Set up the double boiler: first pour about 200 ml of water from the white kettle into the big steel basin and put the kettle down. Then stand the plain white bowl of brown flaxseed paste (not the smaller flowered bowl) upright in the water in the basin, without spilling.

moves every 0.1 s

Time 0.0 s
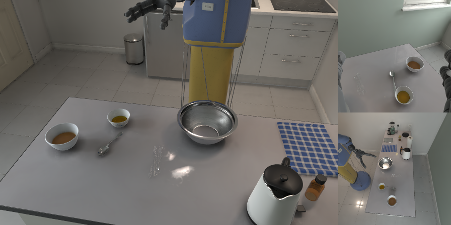C539 R472593518444536425420500559152t500408677i515590678m485590678e460478611

R502499501
R506502495500498500500e502501497
R512508486499494500500e501504491
R522516474499489501500e491515479
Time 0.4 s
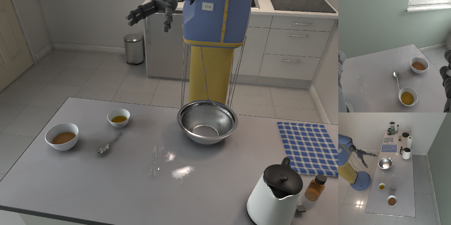C539 R474595515447535423417500556152t500408677i515590678m485590678e462478609

R528524464499485501500e478527469
R531527457499482500500e466536468
R533528455499481500500e453544471
R532527458498482500500e445550476
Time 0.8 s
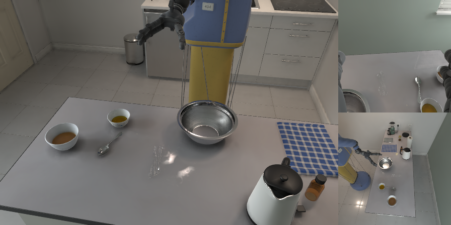C539 R487607496467534412406499535152t500408677i515590678m485590678e453491595

R530524463498483500500e438554485
R529522465498483500500e433558492
R527520467498484500500e433560498
R526520468498485499500e438560501
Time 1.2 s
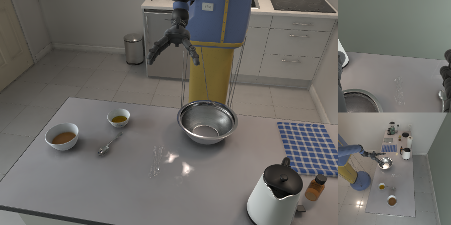C539 R501619478489532406401499511152t500408677i515590678m485590678e433511588

R526520468499485499500e446557502
R527519466499484500500e457553499
R527519465498483499500e469546495
R529522462498482499500e481544487
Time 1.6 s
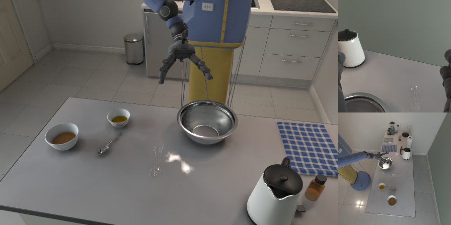C539 R512629462509531405400500490152t500408677i515590678m485590678e420530584

R532525457498481499500e491543479
R534528454498480499500e501541473
R534528453498479499500e509539469
R534528454498479499500e515538467
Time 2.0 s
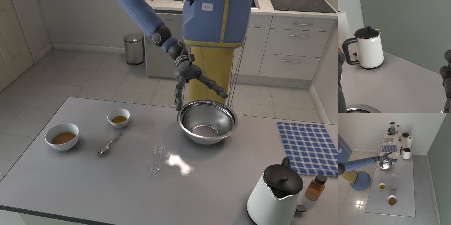C539 R525640444532530410406500467152t500408677i515590678m485590678e423545572

R534528454498480499500e520540465
R534528453498480499500e526542463
R534527453498480498500e531543462
R535529453498480498500
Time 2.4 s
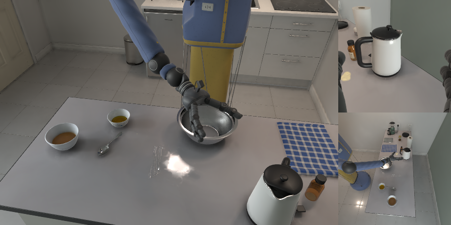C539 R542654421560527425422501438152t500408677i515590678m485590678e434560556

R535528453498481499500
R532526456498483499500
R529523461498485499500
R526521466499487499500
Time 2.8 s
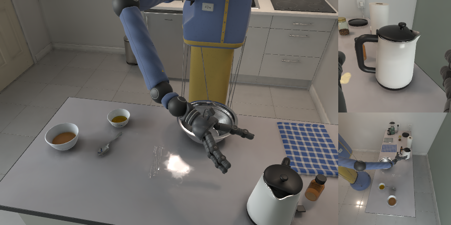C539 R555666402577525441439500420152t500408677i515590678m485590678e451581542

R523517471499489499500
R517513479499492500500
R509505490499496500500
R503499498
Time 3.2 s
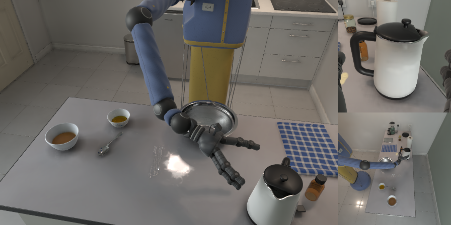C539 R561671395583524450448500414152t500408677i515590678m485590678e464597536

hold
hold
hold
hold
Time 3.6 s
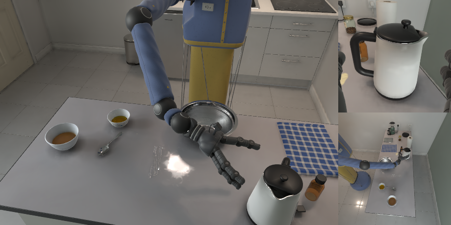C539 R561671395583524449448500415152t500408677i515590678m485590678e465597536

R503499501
hold
hold
hold
hold
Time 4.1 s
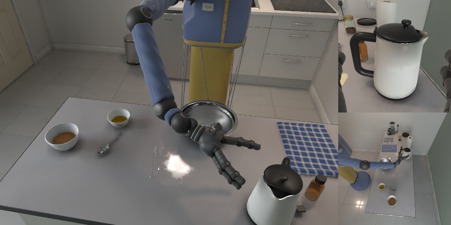C539 R561671395583524449448500415152t500408677i515590678m485590678e465597535

R508502495
R515506487
R523510480
R529510476
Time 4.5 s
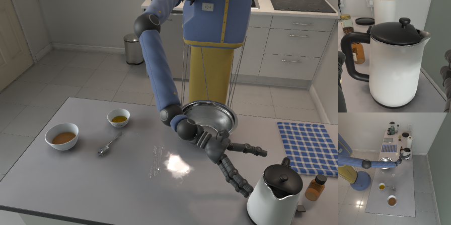C539 R568674388583524450448500414152t500408677i515590678m485590678e473604533

R534511477
R535509479t500504500i500496500m500496500
R532506482t500505500i500495500m500495500
R526505486499502500500
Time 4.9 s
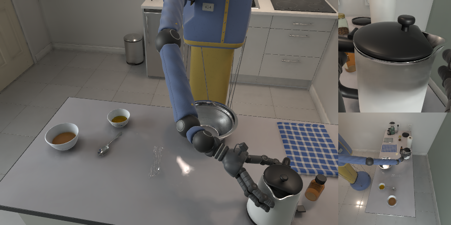C539 R582679378583524450449500414152t500411676i515586678m485586678e496620530

R520503490t500504500i500496500m500496500
R515501493t500506502i500496501m500496501
R509500498t500515504i500489503m500489503
Rt500524505i500482504m500482504
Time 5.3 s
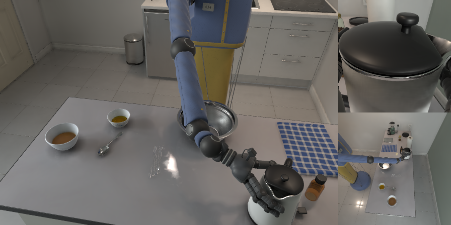C539 R587681375583524449448500415135t500421679i515578680m485578680e512631532

Rt500520504i500485503m500485503
Rt500510501i500493501m500493501
Rt500513501i500493501m500492501
R501497504t500514501i500493500m500488501
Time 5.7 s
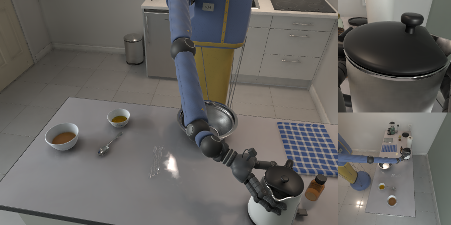C539 R587681375583524449448499415118t500429680i515568682m485572681e513631532

Rt500518499i500489499m500484500
Rt500519499i500487499m500481500
Rt500520499i500486499m500480500
Rt500521500i500485500m500479500
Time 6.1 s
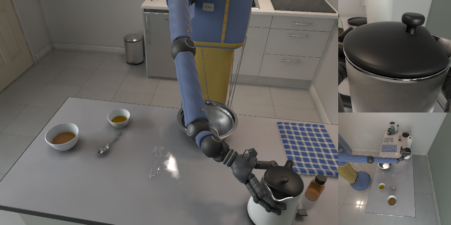C539 R587681375582524449447499415115t500431678i515567680m485571680e513631532

R499495505i500485500
R500487505
R501478506
R502468509500502500500
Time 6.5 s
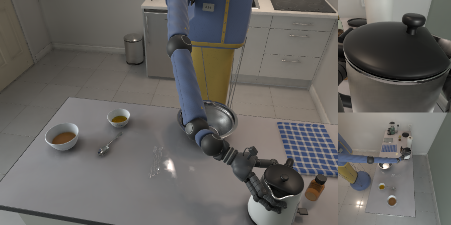C539 R587678375582524448446500416115t500432678i515567680m485571679e508626531

R501462513501504500500
R501464515501506500500
R504475518501508500500e480455499
R506488520501510500500
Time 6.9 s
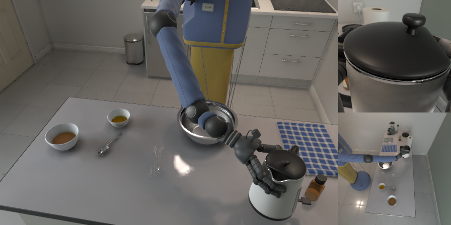C539 R587667381576523439437500422115t500432678i515567680m485571679e491599529

R506493521501512500500
R505493524501515500500
R505493529501518500500
R506494533501519500500
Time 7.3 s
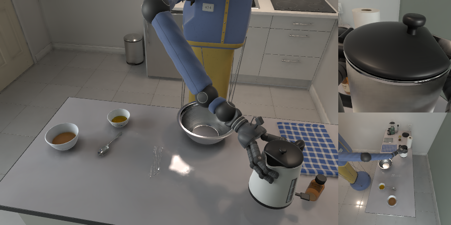C539 R589666389561523424422500437115t500432678i515567680m485571679e483583531

R508495535501519500500
R508494536501518500500
R509495539501518500500
R510494542501519500500
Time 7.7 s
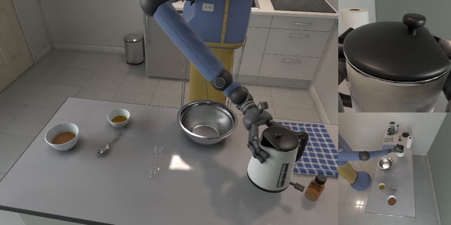C539 R591665407534523409406500465115t500432678i515567679m485571679e482576532

R511495545501519500500
R511495546501519500500
R510495545501519499500
R509494539501517498500
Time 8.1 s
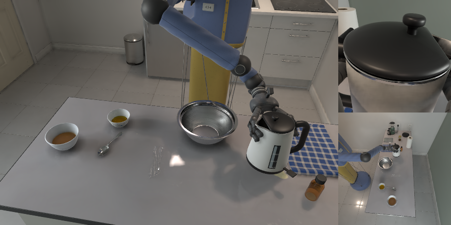C539 R594663426508524403400500491115t500432678i515567679m485571679e482583531

R507495533501515498500
R506496532500514497500
R505496537499513494500
R504495542499512490500
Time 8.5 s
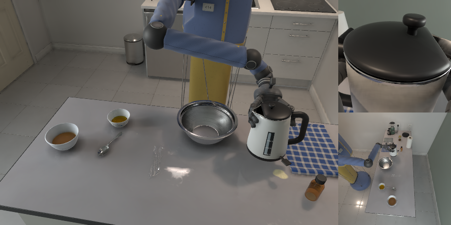C539 R595662441491523403401506510115t500432678i515567679m485572679e482612532

R501494546499512486500
R499495546498511484500e497555514
R498495542497509483500e494532511
R496494538496508482500e493519508
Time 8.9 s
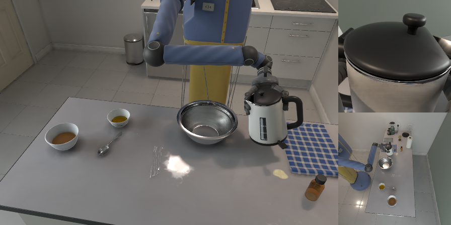C539 R594660458483524404406525523115t500433678i515568679m485572679e480638538

R491495528496505481500t500519501i500483501m500477502e486507505
R486495518495503480500e478493504
R481495511495502480500e471480502
R481495508495500480500e469473501
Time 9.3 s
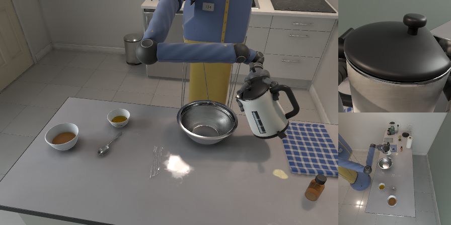C539 R588658466484522404418551525115t500433678i515568679m485572679e472636539

R479496507495500480500e469468501
R479496507496500480500e470467502
R478497507496500479500e472462501
R480498507496500480500e477455500
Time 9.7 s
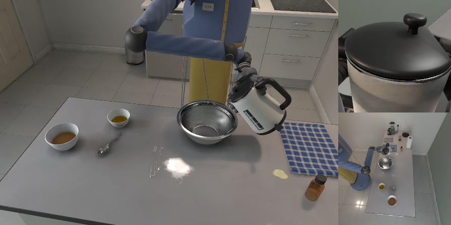C539 R578658469490518402435573520114t500434678i515569679m485573679e460620540

R481500506496500481500e483452500
R483500506496500482500e489454501
R486499505497500484500e493462501
R491499504498500488500t500516500i500481501m500474502e496474501
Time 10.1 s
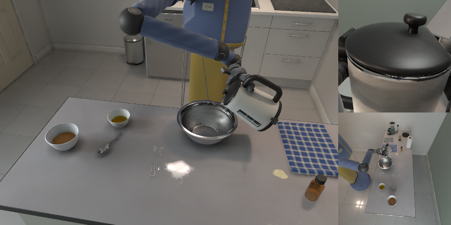C539 R570659471495513401455588514114t500435678i515569679m485574679e456599539

R495498502499501492500e497487501
Re497498502
Rt500520499i500480500m500476501
hold
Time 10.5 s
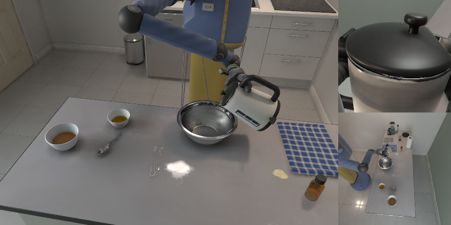C539 R568659471494513401458589515113t500436678i515570679m485575678e455597539

hold
hold
hold
hold
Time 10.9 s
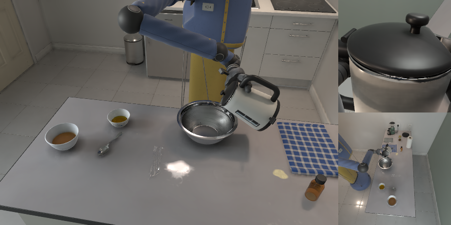C539 R568659471494513401458589515113t500438678i515571678m485576677e455597539

hold
hold
hold
hold
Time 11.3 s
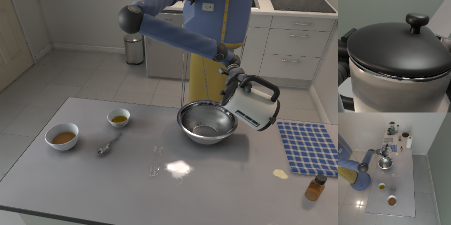C539 R568659471494513401457589515113t500438678i515571678m485576677e455597539

hold
hold
hold
hold
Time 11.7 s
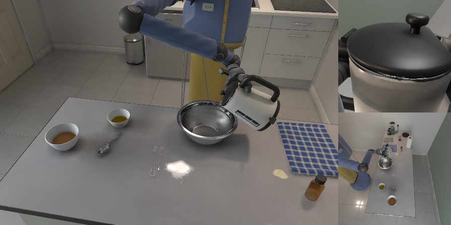C539 R568659471494513401457589515113t500438678i515571678m485576677e455597539

hold
hold
hold
hold
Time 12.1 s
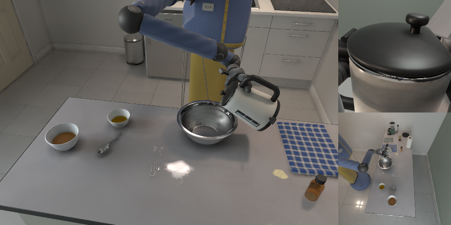C539 R568659471494513401457589515113t500438678i515571678m485576677e455597539

hold
hold
hold
hold
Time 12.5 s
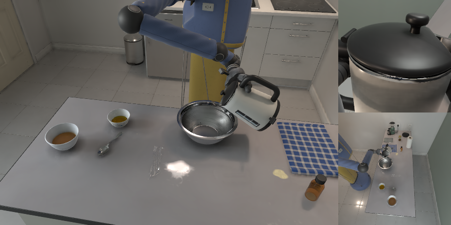C539 R568659471494513401457589515113t500438678i515571678m485576677e455597539

hold
hold
hold
hold
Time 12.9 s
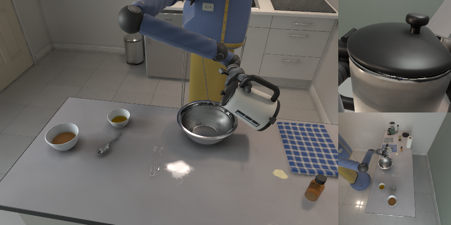C539 R568659471494513401457589515113t500438678i515571678m485576677e455597539

hold
hold
hold
hold
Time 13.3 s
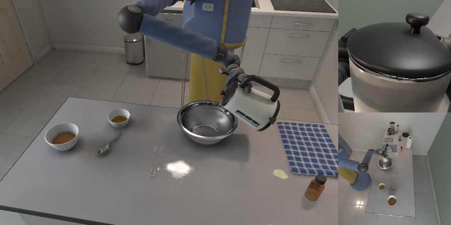C539 R568659471494513401457589515113t500438678i515571678m485576677e455597539

hold
hold
hold
hold
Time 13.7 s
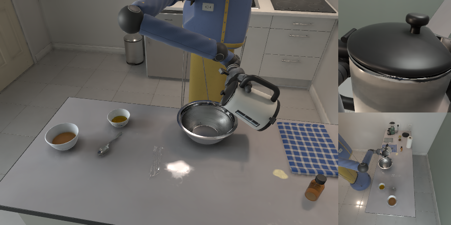C539 R568659471494513401457589515113t500438678i515571678m485576677e455597539

hold
hold
hold
hold
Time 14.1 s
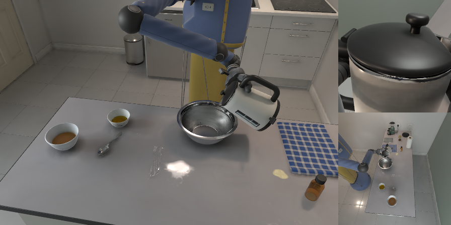C539 R568659471494513401457589515113t500438678i515571678m485576677e455597539

R499498502499500493500
R496498503498500490500
R494498504498500489500
R494498504498500490500
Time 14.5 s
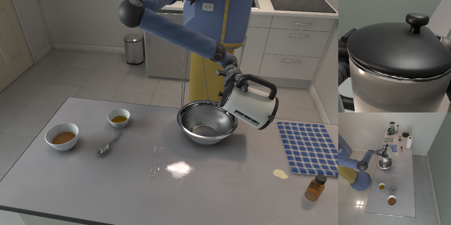C539 R566660472495511401466593512113t500438678i515571678m485576677e457590539

R497498503499500492500
hold
R501497501500500497500
hold
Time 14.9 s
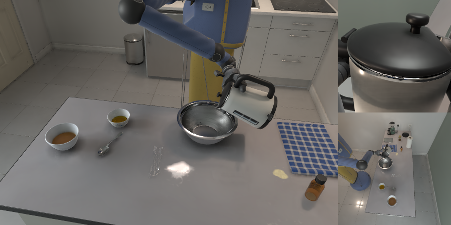C539 R565660472496511401468594512113t500438678i515571678m485576677e457586539

hold
hold
hold
hold
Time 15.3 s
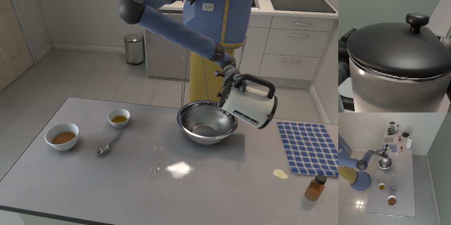C539 R565660472496511401468594512113t500438678i515571678m485576677e457586539

hold
hold
hold
R499498502499500493500
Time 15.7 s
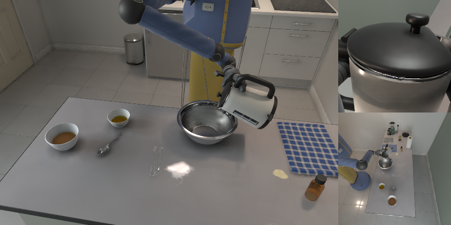C539 R565660472496511401469594512113t500438678i515571678m485576677e457586539

R496499503498500490500
R497497503
hold
hold
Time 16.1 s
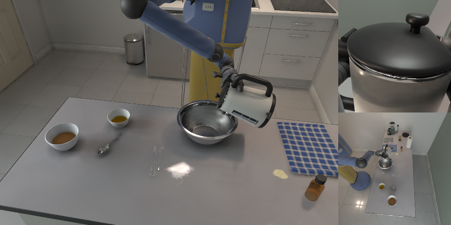C539 R564661473497510401474596510113t500438678i515571678m485576677e460580538

hold
R501496501
hold
hold
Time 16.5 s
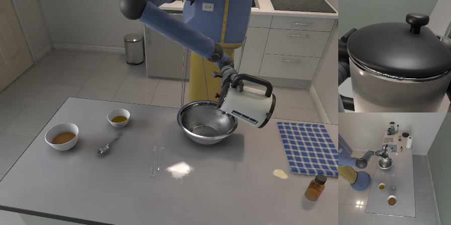C539 R563661473497510401474596510113t500438678i515571678m485576677e459581538

hold
hold
hold
R499497502498500493500
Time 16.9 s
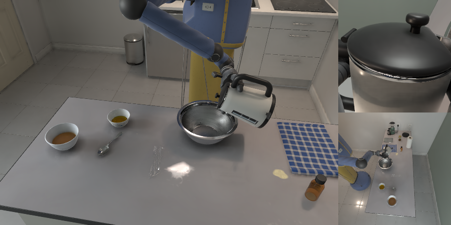C539 R563661473497510401474596510113t500438678i515571678m485576677e459581538

R496498502498500491500
R498497502499500493500
hold
hold
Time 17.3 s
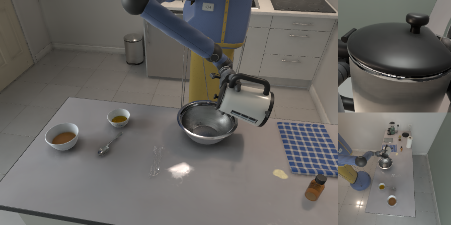C539 R562661473497508400479597509113t500438677i515571678m485576677e462576538

hold
hold
hold
hold
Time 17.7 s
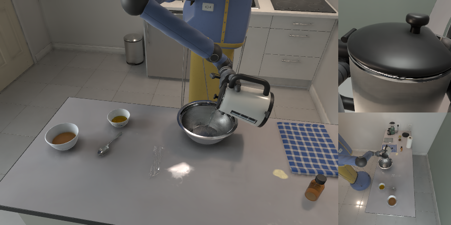C539 R562661473497509400479597509113t500438677i515571678m485576677e461576538

hold
hold
hold
hold
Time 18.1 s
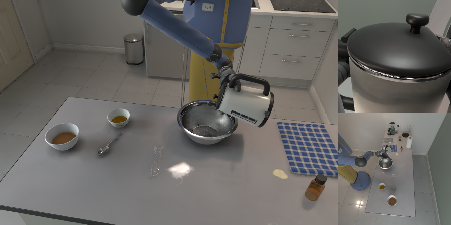C539 R562661473497509400479597509113t500438677i515571678m485576677e461576538

hold
hold
hold
R500497502499500495500
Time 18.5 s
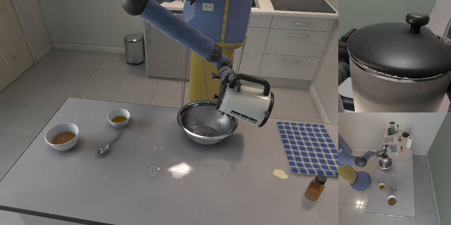C539 R562661473497509400479597509113t500438677i515571678m485576677e461576538

R498497502498500493500
R497496502498500492500
R497496503499500492500
R498496503499500492500
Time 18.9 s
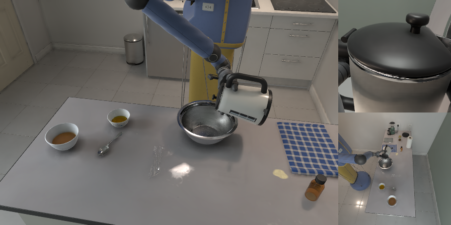C539 R560661474498507400485599507113t500438677i515571678m485576677e465570538

R498497502499500492500
R499496501
hold
R501497502499501496500
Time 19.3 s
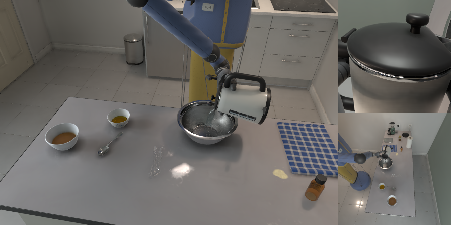C539 R559661474498506400489599506113t500438677i515571678m485576677e466568538

R501496502499501495500
R502496501500500495500
hold
hold
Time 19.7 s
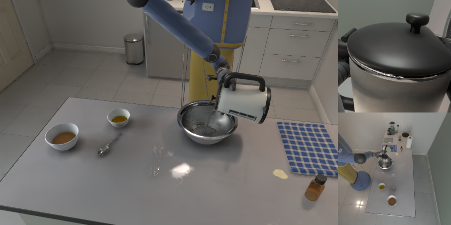C539 R559661474498506400491599506113t500438677i515571678m485576677e466568538

hold
R501497501499500496500
hold
hold
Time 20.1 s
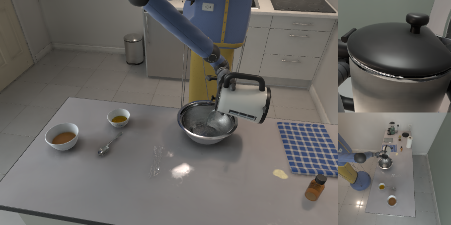C539 R559661474498505400492600506113t500438677i515571678m485576677e467567538

R502496502
hold
hold
hold
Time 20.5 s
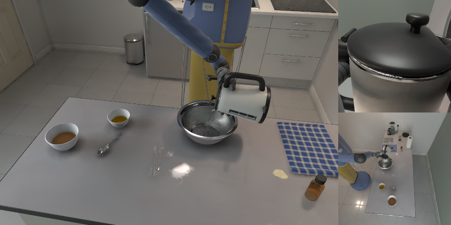C539 R559661474498505400492600506113t500438677i515571678m485576677e467567538

hold
hold
hold
hold
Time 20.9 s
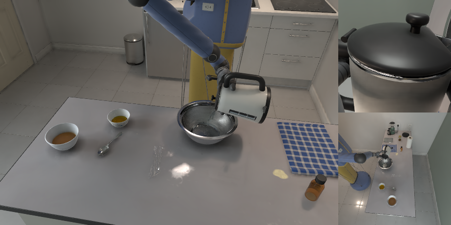C539 R559661474498505400492600506113t500438677i515571678m485576677e467567538

hold
hold
hold
hold
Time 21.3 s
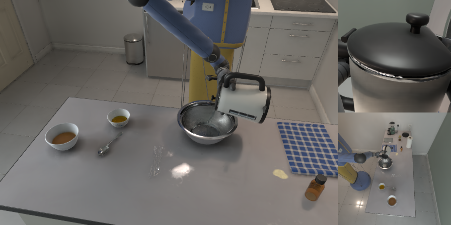C539 R559661474498505400492600506113t500438677i515571678m485576677e467567538

hold
hold
hold
hold
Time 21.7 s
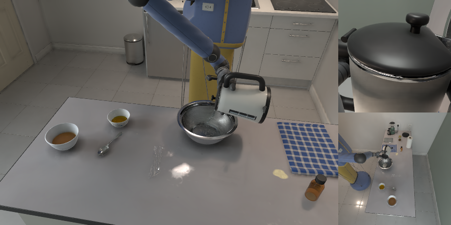C539 R559661474498505400492600506113t500438677i515571678m485576677e467567538

R502496502
hold
hold
hold
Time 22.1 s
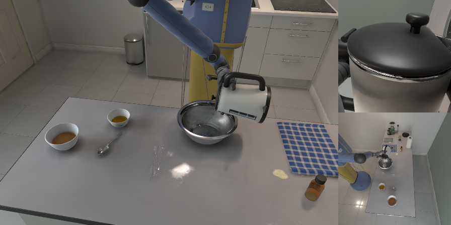C539 R559661474498505400492600506113t500438677i515571678m485576677e467568538

hold
hold
hold
hold
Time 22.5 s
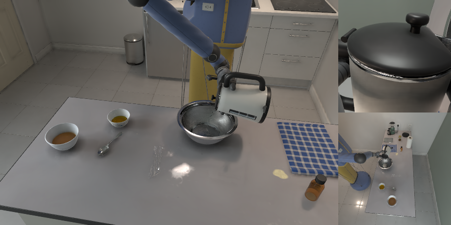C539 R559661474498505400492600506113t500438677i515571678m485576677e467567538

hold
hold
hold
hold
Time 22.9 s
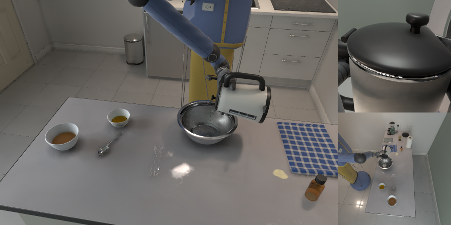C539 R559661474498505400492600506113t500438677i515571678m485576677e467567538

hold
hold
hold
hold
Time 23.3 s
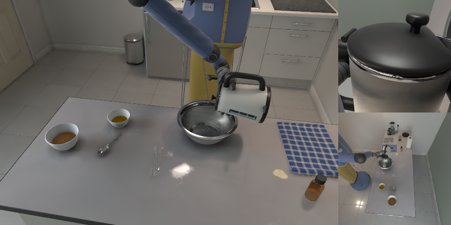C539 R559661474498505400492600506113t500438677i515571678m485576677e467567538

R503497501500500498500
R507497500502500503500
R512496498503500509500
R515495498503500511500
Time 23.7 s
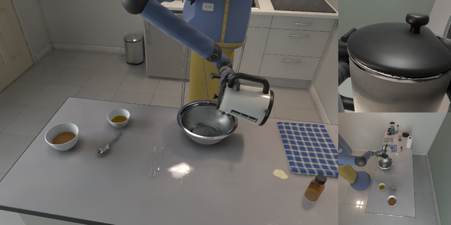C539 R562660473497509400480598509113t500438677i515571678m485576677e461575538

R517493498503500511500
R517493498503500511500
R516493498503499511500
R511494500501499505500t500519500i500477501m500473502
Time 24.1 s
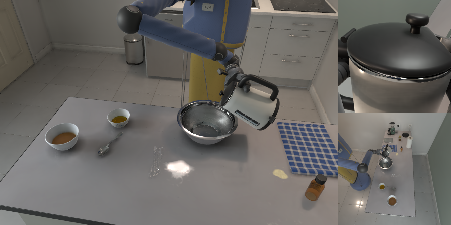C539 R568659472494514401462591515113t500438677i515571678m485576677e454597540

hold
R503495502
hold
hold
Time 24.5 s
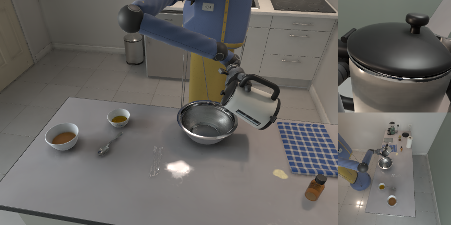C539 R569659472495513401461591514113t500438677i515571678m485576677e455596539

hold
R501496501500500498500
hold
hold
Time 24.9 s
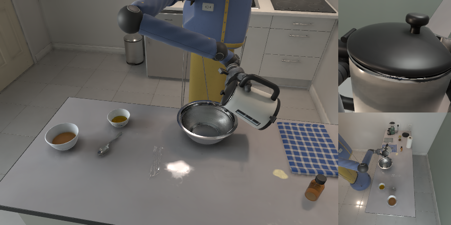C539 R568659472495514401460590514113t500438677i515571678m485576677e455597539

hold
hold
hold
hold
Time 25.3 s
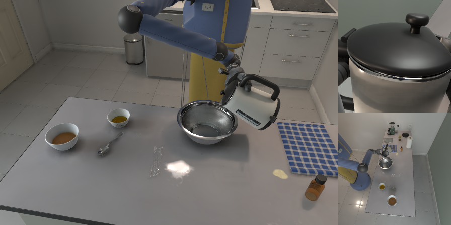C539 R568659472495513401460590514113t500438677i515571678m485576677e455597539

hold
hold
hold
hold
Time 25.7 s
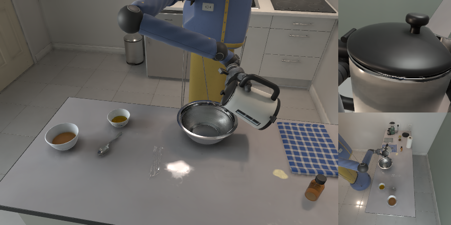C539 R568659472495513401460590514113t500438677i515571678m485576677e455597539

hold
hold
hold
hold
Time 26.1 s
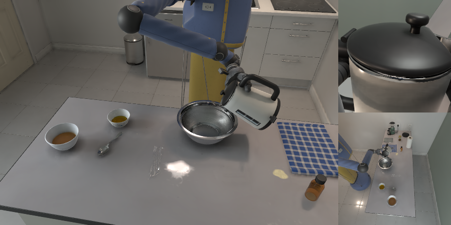C539 R568659472495513401460590514113t500438677i515571678m485576677e455597539

hold
hold
R506496501500500500500
R511495499502500504500
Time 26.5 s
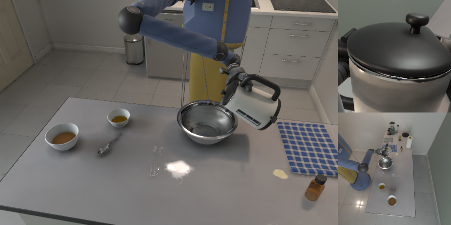C539 R570658471494514401457589515113t500438677i515571678m485576677e455598539

R516495498503500509500
R519495497503500512500
R524494496504500515500
R526494495504500516500e520544500
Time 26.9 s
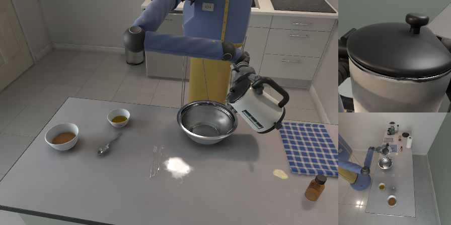C539 R576658469491519402440577520113t500437677i515571678m485575677e458621540

R527497495504500517500e526536498
R527496496504499517500e529529496
R527499496504499516500e531527496
R525500494504500516500e532520495
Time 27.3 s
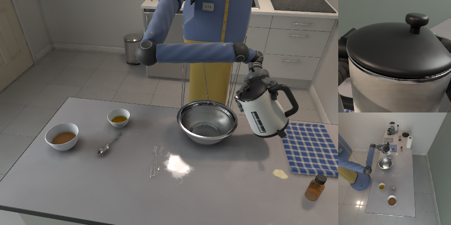C539 R587658466485523404420554525113t500437677i515571678m485575677e471638540

R522502489504499517500e529512494
R517502482503496517500
R512502471503493517500
R506501461503492516500
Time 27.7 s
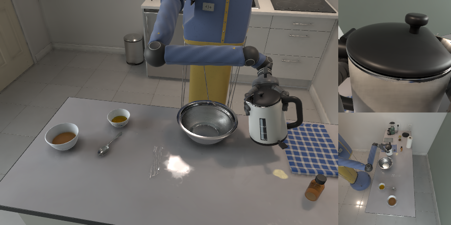C539 R595661455484523404405524522113t500437677i515570678m485575677e481638537

R503502454503490515500
R501502452502488514500e498431485
R499500456502487510500e492429491
R497498461501486505500e489438496
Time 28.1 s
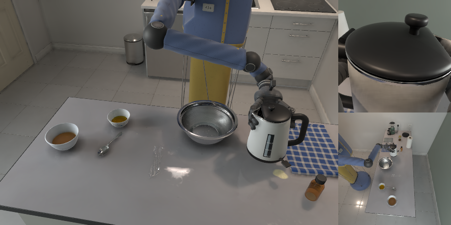C539 R596663435495523403400504506113t500436677i515569678m485574677e482612531

R494496463501485503500e490435499
R493499463501483501500e492440501
R491496459501481499500e495443502
R491499457501480499500e495461504
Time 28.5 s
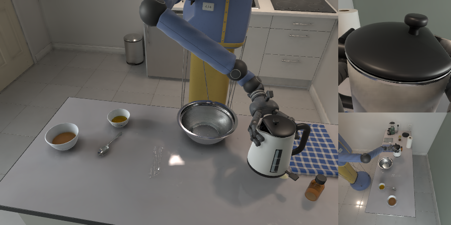C539 R593664417519523405402502481113t500435677i515569678m485573678e480586531

R490499455500479499500e495482503
R490497454500478499500e490503502
R490496456500478499500e491513501
R490496462500478499500e498516499
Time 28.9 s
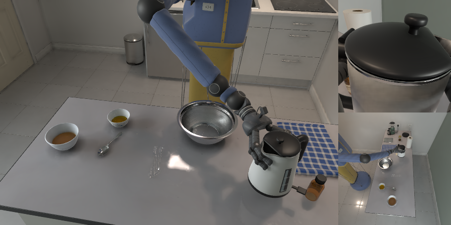C539 R591665399544523413411501455113t500435677i515569678m485573678e478583532

R493497467500479499500e505520498
R494497469500479499500
R494497471500479499500
R494499475500482500500
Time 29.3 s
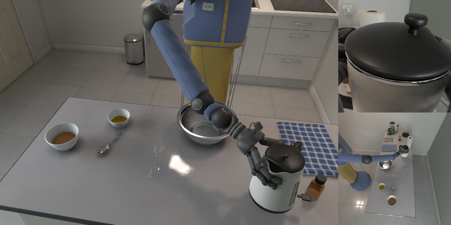C539 R589666384572522434432502427113t500435677i515569678m485573678e483593530

R495500480499486500500e526544497
R496501483499488499500
R497510487500490499500
R498520491500494500500e548560502
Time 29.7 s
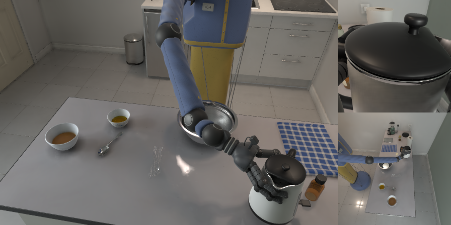C539 R587671377582522448446501416113t500435677i515569678m485573678e496612529

R500521496500497500500e541550504
R500515500e532537504
R499510504e526525502
R500508504e524521501
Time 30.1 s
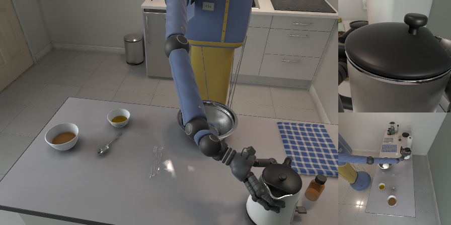C539 R586679375583521449448501415113t500435677i515569678m485573678e505627531

R501501503e521514501
Re517509500
R502496505501501501500e515507499
R501495505501501502500e513506500
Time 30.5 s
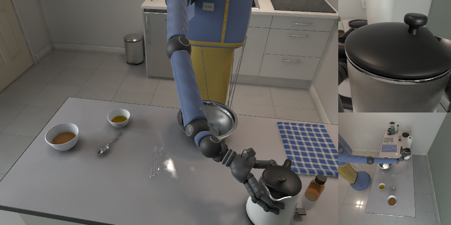C539 R587681375583522448447501415113t500435677i515569678m485573678e507629532

Re513506500
Re513508501
Re513509501
Re512509502
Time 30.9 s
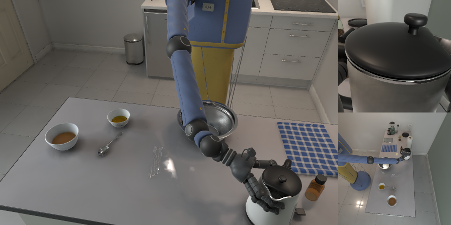C539 R586681375583523448447500415113t500435677i515569678m485573678e508628531

Re512509502
R502495505501500501500e512508502
Re512508502
Re512508502
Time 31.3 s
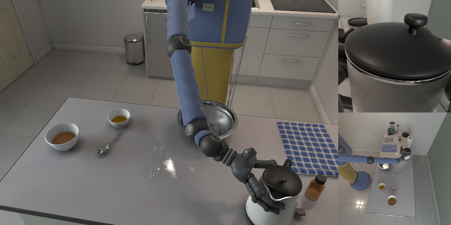C539 R587681375582524449447500415113t500435677i515569678m485573678e508628531

Re512509502
Re513510503
Re511509503
Re511508502
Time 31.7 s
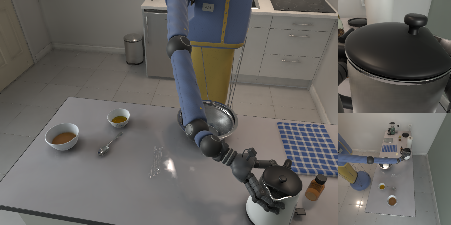C539 R587681375582523449447500415113t500435677i515569678m485573678e508628531

Re511509503
R500495505e512510503
R501497505500500501500t500516500i500485501m500482502e511509502
Rt500505501i500495501m500494501e511509502
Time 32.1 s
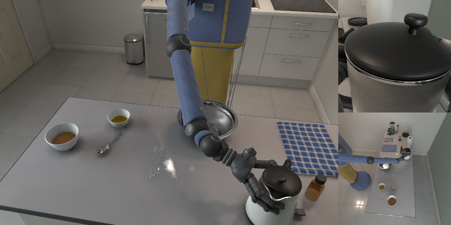C539 R587681375582524449447500415114t500435677i515569678m485573678e508628531

Rt500499500i500501500m500501500
Rt500498500i500502500m500502500
Rt500498500i500503500m500503500
Rt500497500i500504500m500504500
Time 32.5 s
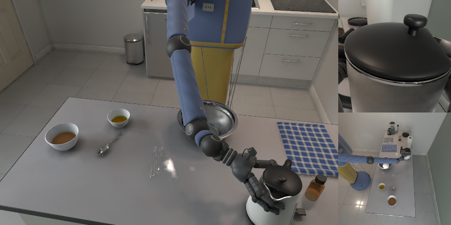C539 R587681375582524448447499415120t500432677i515571678m485576678e508628531

Rt500484500i500512500m500511500
Rt500479499i500514500m500512500
Rt500478498m500507501
Rt500487497
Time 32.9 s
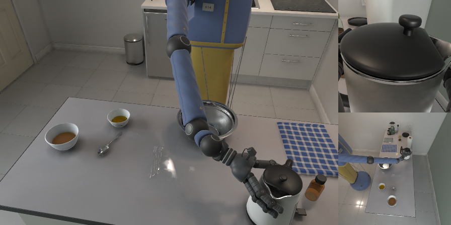C539 R586680375582524448447499415152t500410677i515586678m485588678e508628531

Rt500495498
Rm500499500
hold
Rt500500499
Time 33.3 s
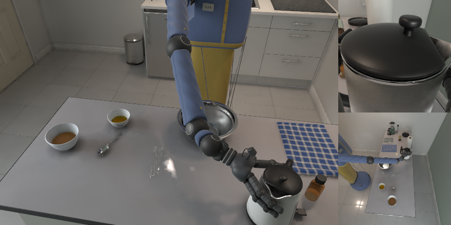C539 R587680375582524449447500415152t500408675i515586678m485586678e508628531

Rt500501500
Rt500502501
R501497504
Rt500502501
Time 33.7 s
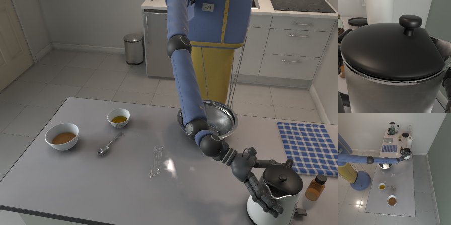C539 R587680375582524449447500415152t500409676i515586678m485586678e508628531

Rt500502501
R501496505t500503501
hold
Rt500502501
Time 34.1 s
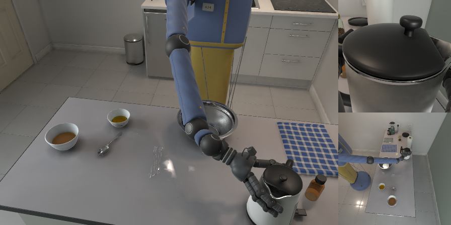C539 R586680376582524449447500415152t500411676i515586678m485586678e506626531

Rt500502501
hold
R501496504
hold
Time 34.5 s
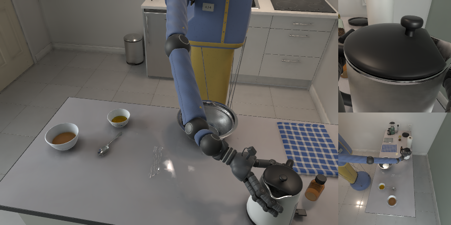C539 R586680376582524449447500415151t500412677i515586678m485586678e506626531

R501497504t500501500
hold
Rt500499500i500501500m500501500
R495494507t500495499i500504500m500504500
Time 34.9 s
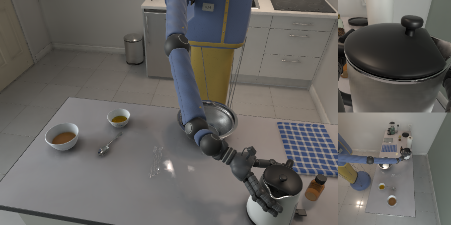C539 R586680376582524449447500415152t500412677i515587678m485587678e506626531

R484491514
R470487522t500497500
R460485529
R452484532501500500500
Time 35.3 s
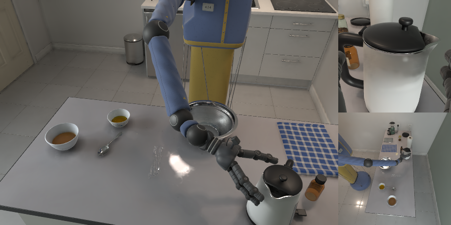C539 R574676384582524448446500416152t500408677i515590678m485590678e482610531

R448486533501501501500
R447489533502504502500
R445494533503508503500
R444497532504511504500
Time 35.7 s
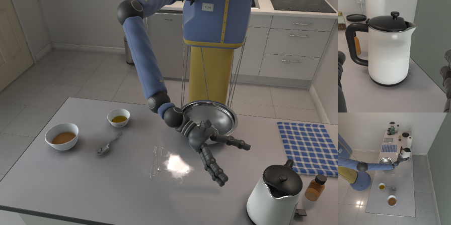C539 R551672397577527442439500420152t500408677i515590678m485590678e455591539

R443501531505513505500
R443502530505514505500
R443502530505515505500e462471527
R444502529505515505500e466474527
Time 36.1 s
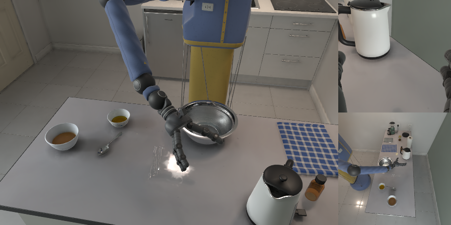C539 R521673412558536427422501438152t500408677i515590678m485590678e435576552

R444501529506515504500e468478527
R443502529506515504500e470480528
R443501529506516504500e472481528
R444502529506516503500e475483527
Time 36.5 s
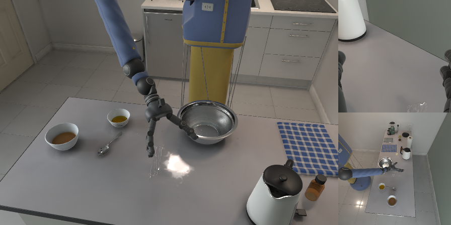C539 R499675423540544420411501455152t500408677i515590678m485590678e421565565

R444501528506515503500
R444502528507515503500
R445502527507516502500
R445501527507516502500e472502531
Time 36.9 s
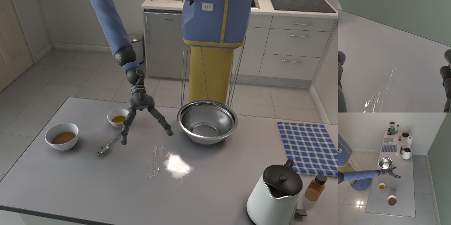C539 R471676436518553417402501480152t500408677i515590678m485590678e410559578

R445501527506515501500e462523538
R445502527506515501500e458539542
R443502527507516501500e462543541
R442501527507516500500e473527534
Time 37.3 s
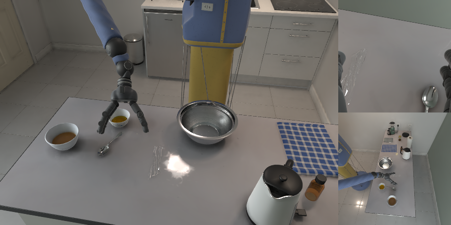C539 R445678448499561421400501502152t500408677i515590678m485590678e393572596

R442501528507516500500e479519531
R444501527507516500500e484514526
R443501528507516499500e488506522
R443501527507516499500e492499517
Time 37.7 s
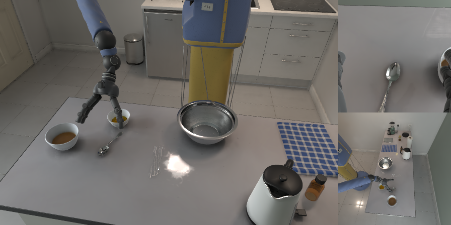C539 R423679459484567428402501522152t500408677i515590678m485590678e385577609

R442501527507517499500e493500516
R442501527506517498500e494499514
R442502527506517498500
R447501525506515498500
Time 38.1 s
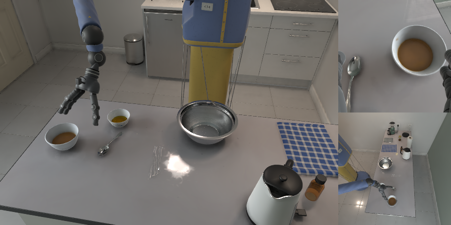C539 R394681472469575441412501547152t500408677i515590678m485590678e382576617

R458500519505512499500
R472499513504509499500
R486499507
hold
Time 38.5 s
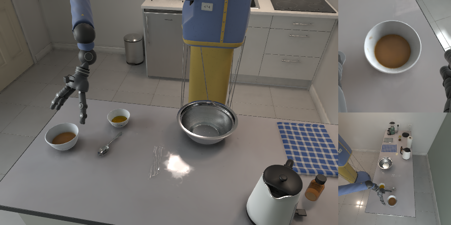C539 R384681477466578447417501556152t500408677i515590678m485590678e380576620

hold
hold
hold
R501498500
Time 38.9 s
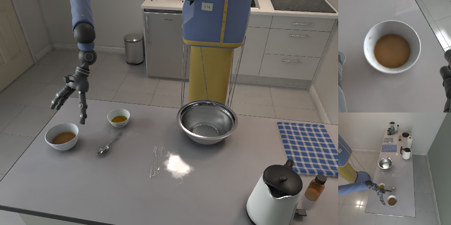C539 R383681477465578448417500556152t500408677i515590678m485590678e381576620

R501498498
hold
R502498500
hold
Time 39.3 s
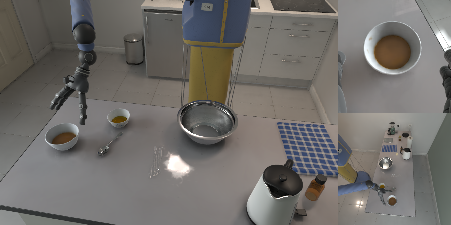C539 R383681476465578448417500556152t500408677i515590678m485590678e381576619

R502498501
hold
hold
hold
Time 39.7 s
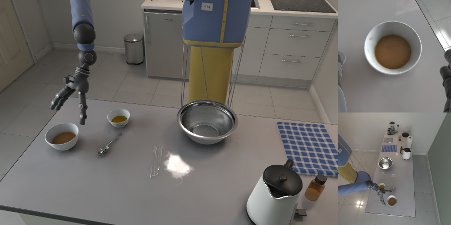C539 R384681476465578448417500556152t500408677i515590678m485590678e381576619

hold
hold
hold
hold
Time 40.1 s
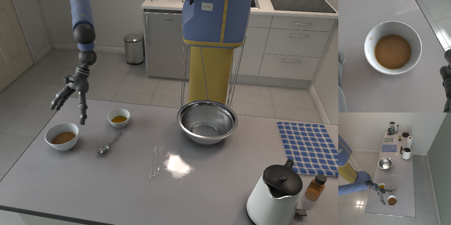C539 R384681476465578448417500556152t500408677i515590678m485590678e381576619

hold
hold
hold
R499507496
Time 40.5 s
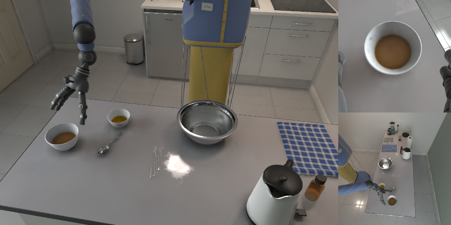C539 R384682476465578448417500556152t500408677i515590678m485590678e381576619

R496516489
R493525484e505518481
R491529481e505524481
R490528483
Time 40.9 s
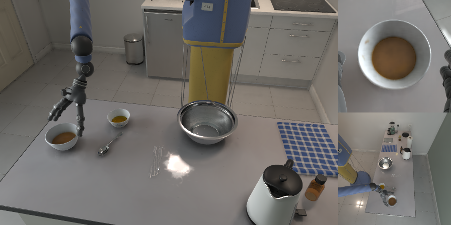C539 R380692469465578448417500556152t500408677i515590678m485590678e383582612

R491522485t500504500i500496500m500496500
R493516489t500506502i500496502m500496502
R495512493t500502500i500498500m500498500
R498505496t500505502i500496501m500495501
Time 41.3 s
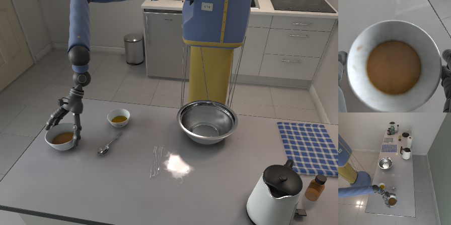C539 R376701464465578448417500556152t500413678i515587679m485587679e385587607

Rt500514504i500489503m500489503
Rt500501500i500501500m500501500
Rt500505501i500497501m500497501
Rt500513503i500491503m500489503
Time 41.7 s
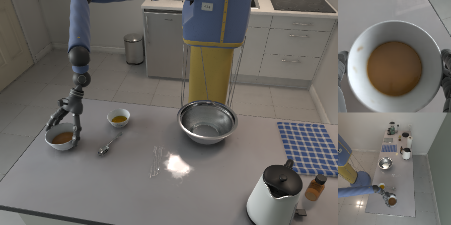C539 R376701463465578448417500556143t500418679i515583680m485583680e385587606

Rt500523504i500483504m500482504
R501498501
Rt500522503i500484502m500485503
hold
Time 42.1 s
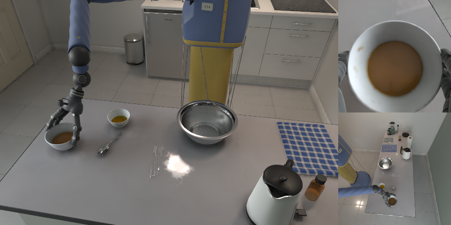C539 R376701463465578448417500556137t500420679i515580681m485579681e385587606

hold
Ri500484503
hold
hold
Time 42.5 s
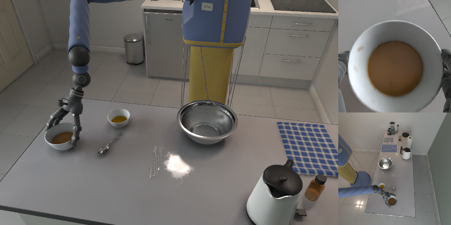C539 R376701463465578448417500556137t500421679i515580680m485579680e385587606

hold
R502488501
R502475501
R502459501
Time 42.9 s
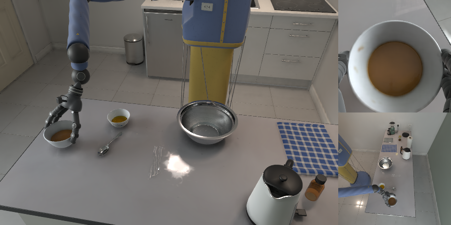C539 R376696463465578448417500556137t500421679i515580680m485579680e385586608

R504447502
R510442502e501478503
R518445503
R531454504
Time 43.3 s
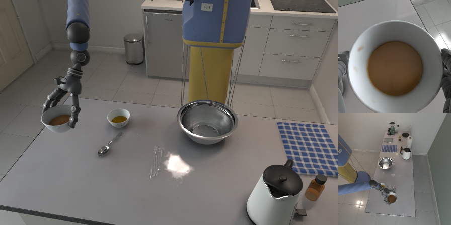C539 R380675464465578447417500556137t500421679i515580680m485579680e384576611

R543465505500499500500
R552478506500497501500
R556488507501495500500e506492490
R558494507501494500500e507493488
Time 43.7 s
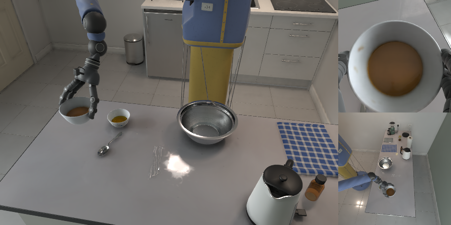C539 R400666466467578446415500552137t500421679i515580680m485579680e386572609

R558496507500494500500e507496487
R558498508500494500500e508497485
R558498507500494500500e509496484
R558497507500494500500e510498482
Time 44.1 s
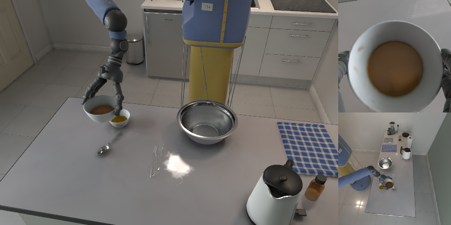C539 R428666469472577443410500544137t500421679i515580680m485579680e389569603

R557497508501494499500e511496482
R558497508501494499500e512496481
R557497507500494500500e514498478
R558498507500494500500e515495478
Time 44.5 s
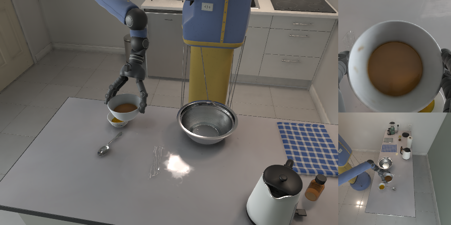C539 R453665472477577441407500535137t500421679i515580680m485579680e395566594

R557499508500494500500e517494477
R557498508500494500500e518496476
R556497507501494500500e520496475
R556497507501494500500e521496475
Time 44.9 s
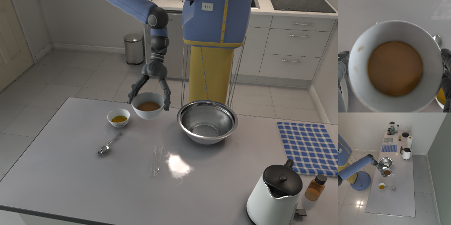C539 R477666475483578439404500527137t500421679i515580680m485579680e405563583

R557498508500494500500e522497475
R557498508500494500500e525496474
R557498508500494500500e526497474
R557497508500494500500e528496474
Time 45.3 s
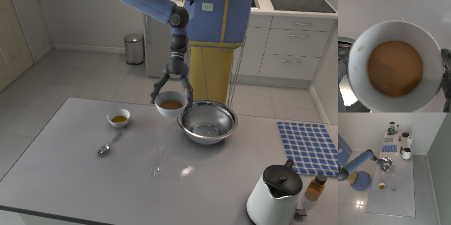C539 R502666477488577438402500518137t500421679i515580680m485579680e417560570

R558497508500494499500e529496475
R557498507501494500500e532498474
R556502508501494500500e534500474
R552509507500495500500t500520503i500482503m500486503e533504475
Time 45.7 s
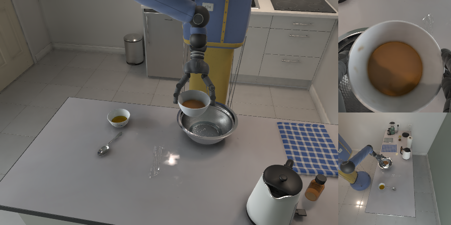C539 R523666480493578438401500511137t500421679i515580680m485579680e433558558

R547515507e535510474
R536516505e527512479
R523513504500499500500e517511487
R511507503e505507495
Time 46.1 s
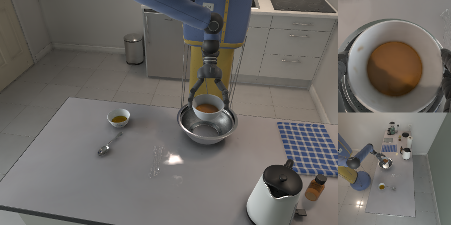C539 R539674481495578437400500508136t500421679i515580680m485579680e446561549

hold
hold
hold
R503506501
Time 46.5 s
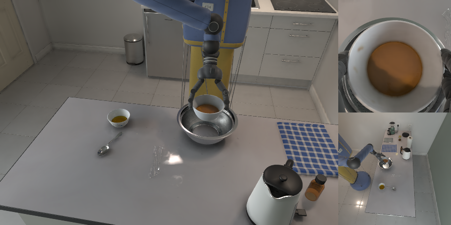C539 R539674482495578437400500508136t500421679i515580680m485579680e447561548

R503516501
R503526501
R502530501
R501532502
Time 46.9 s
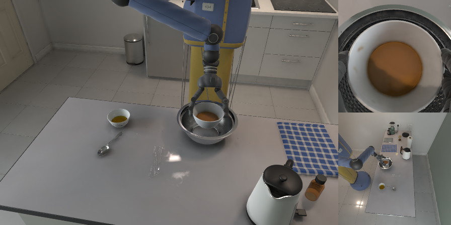C539 R540687481495578438400500508136t500421679i515580680m485579680e448569545

R500530502e499523496
R501525502e499520497
R502518502e499516498
R502514502
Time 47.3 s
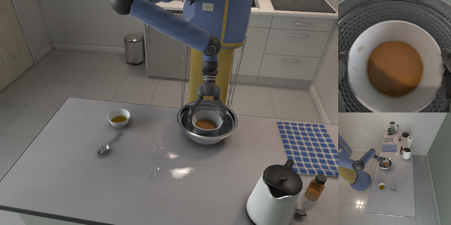C539 R540698482495578437400500508136t500421679i515580680m485579680e449577543

R501508501
R501504502
hold
hold
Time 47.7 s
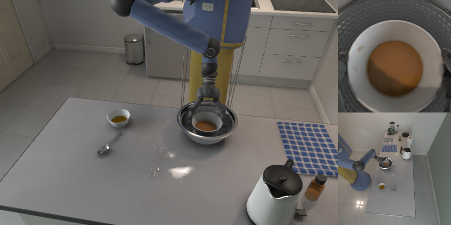C539 R540700482495578437400500508136t500421679i515580680m485579680e449579543

hold
R502501501t500515503i500487503m500491502
Rt500505501i500496501m500497501
Rt500499500i500501500m500500501
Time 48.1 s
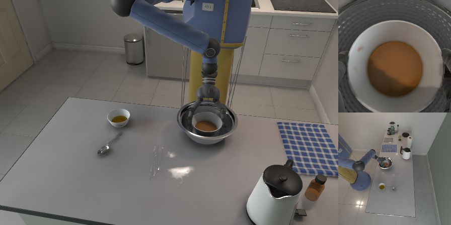C539 R540700482495578437400500508138t500420679i515581680m485580680e449580543

Rt500498500i500502500m500501501
Rt500497501i500503501m500502501
R501499501
hold
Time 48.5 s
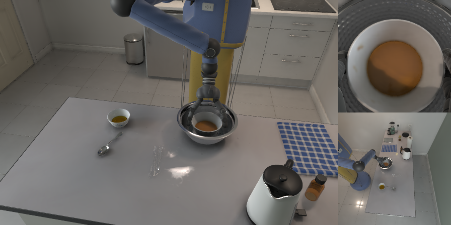C539 R540700482495578437400500508146t500416679i515585680m485584680e449580543

Ri500499500
R502497501i500498500
R502490502t500496498i500505498m500504499
R502481503t500499499i500503499m500502499
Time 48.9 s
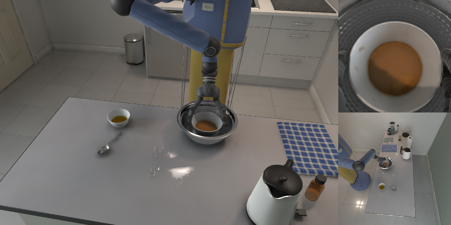C539 R540698482495578437400500508149t500414678i515586680m485586680e449579543

R501470504t500495498i500503498m500503498
R501461505t500494499i500504499m500504499
R501452506e495467509
R502446507t500497499m500503499e496463511
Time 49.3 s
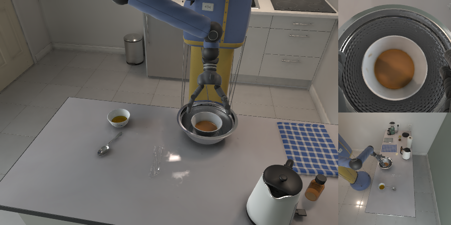C539 R540680484495578437400500507152t500408677i515591678m485590678e447567546

R502444507e494463513
R502447506e495463514
R502456505e501461513
R502468504e505463512
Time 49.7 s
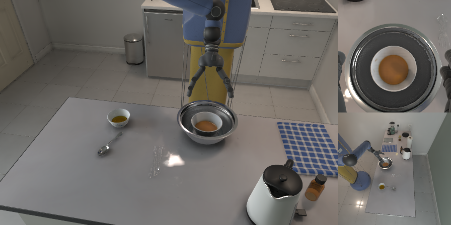C539 R540661486495578437400500507152t500408676i515591678m485590678e447550552

R502482502e503477508
R502493501e499494503
Re497501501
hold
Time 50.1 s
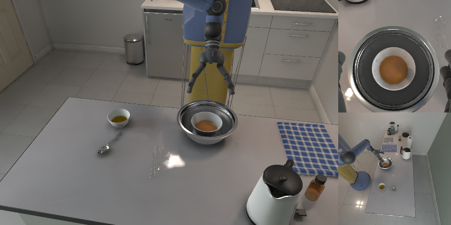C539 R540657486495578437400500508152t500408676i515591678m485590678e449543554

hold
hold
hold
hold
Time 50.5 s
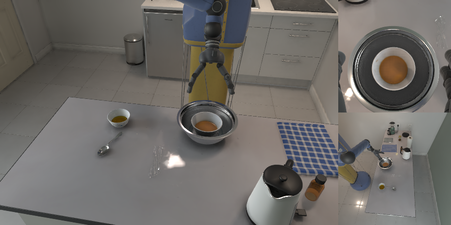C539 R540657486495578437400500508152t500408676i515591678m485590678e449543554

hold
hold
hold
hold
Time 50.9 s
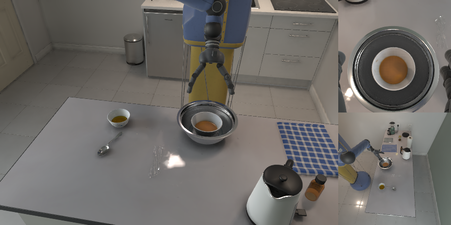C539 R540657486495578437400500508152t500408676i515591678m485590678e449543554

hold
hold
hold
hold
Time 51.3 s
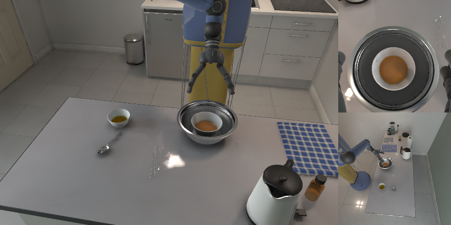C539 R540657486495578437400500508152t500408676i515591678m485590678e449543554

done
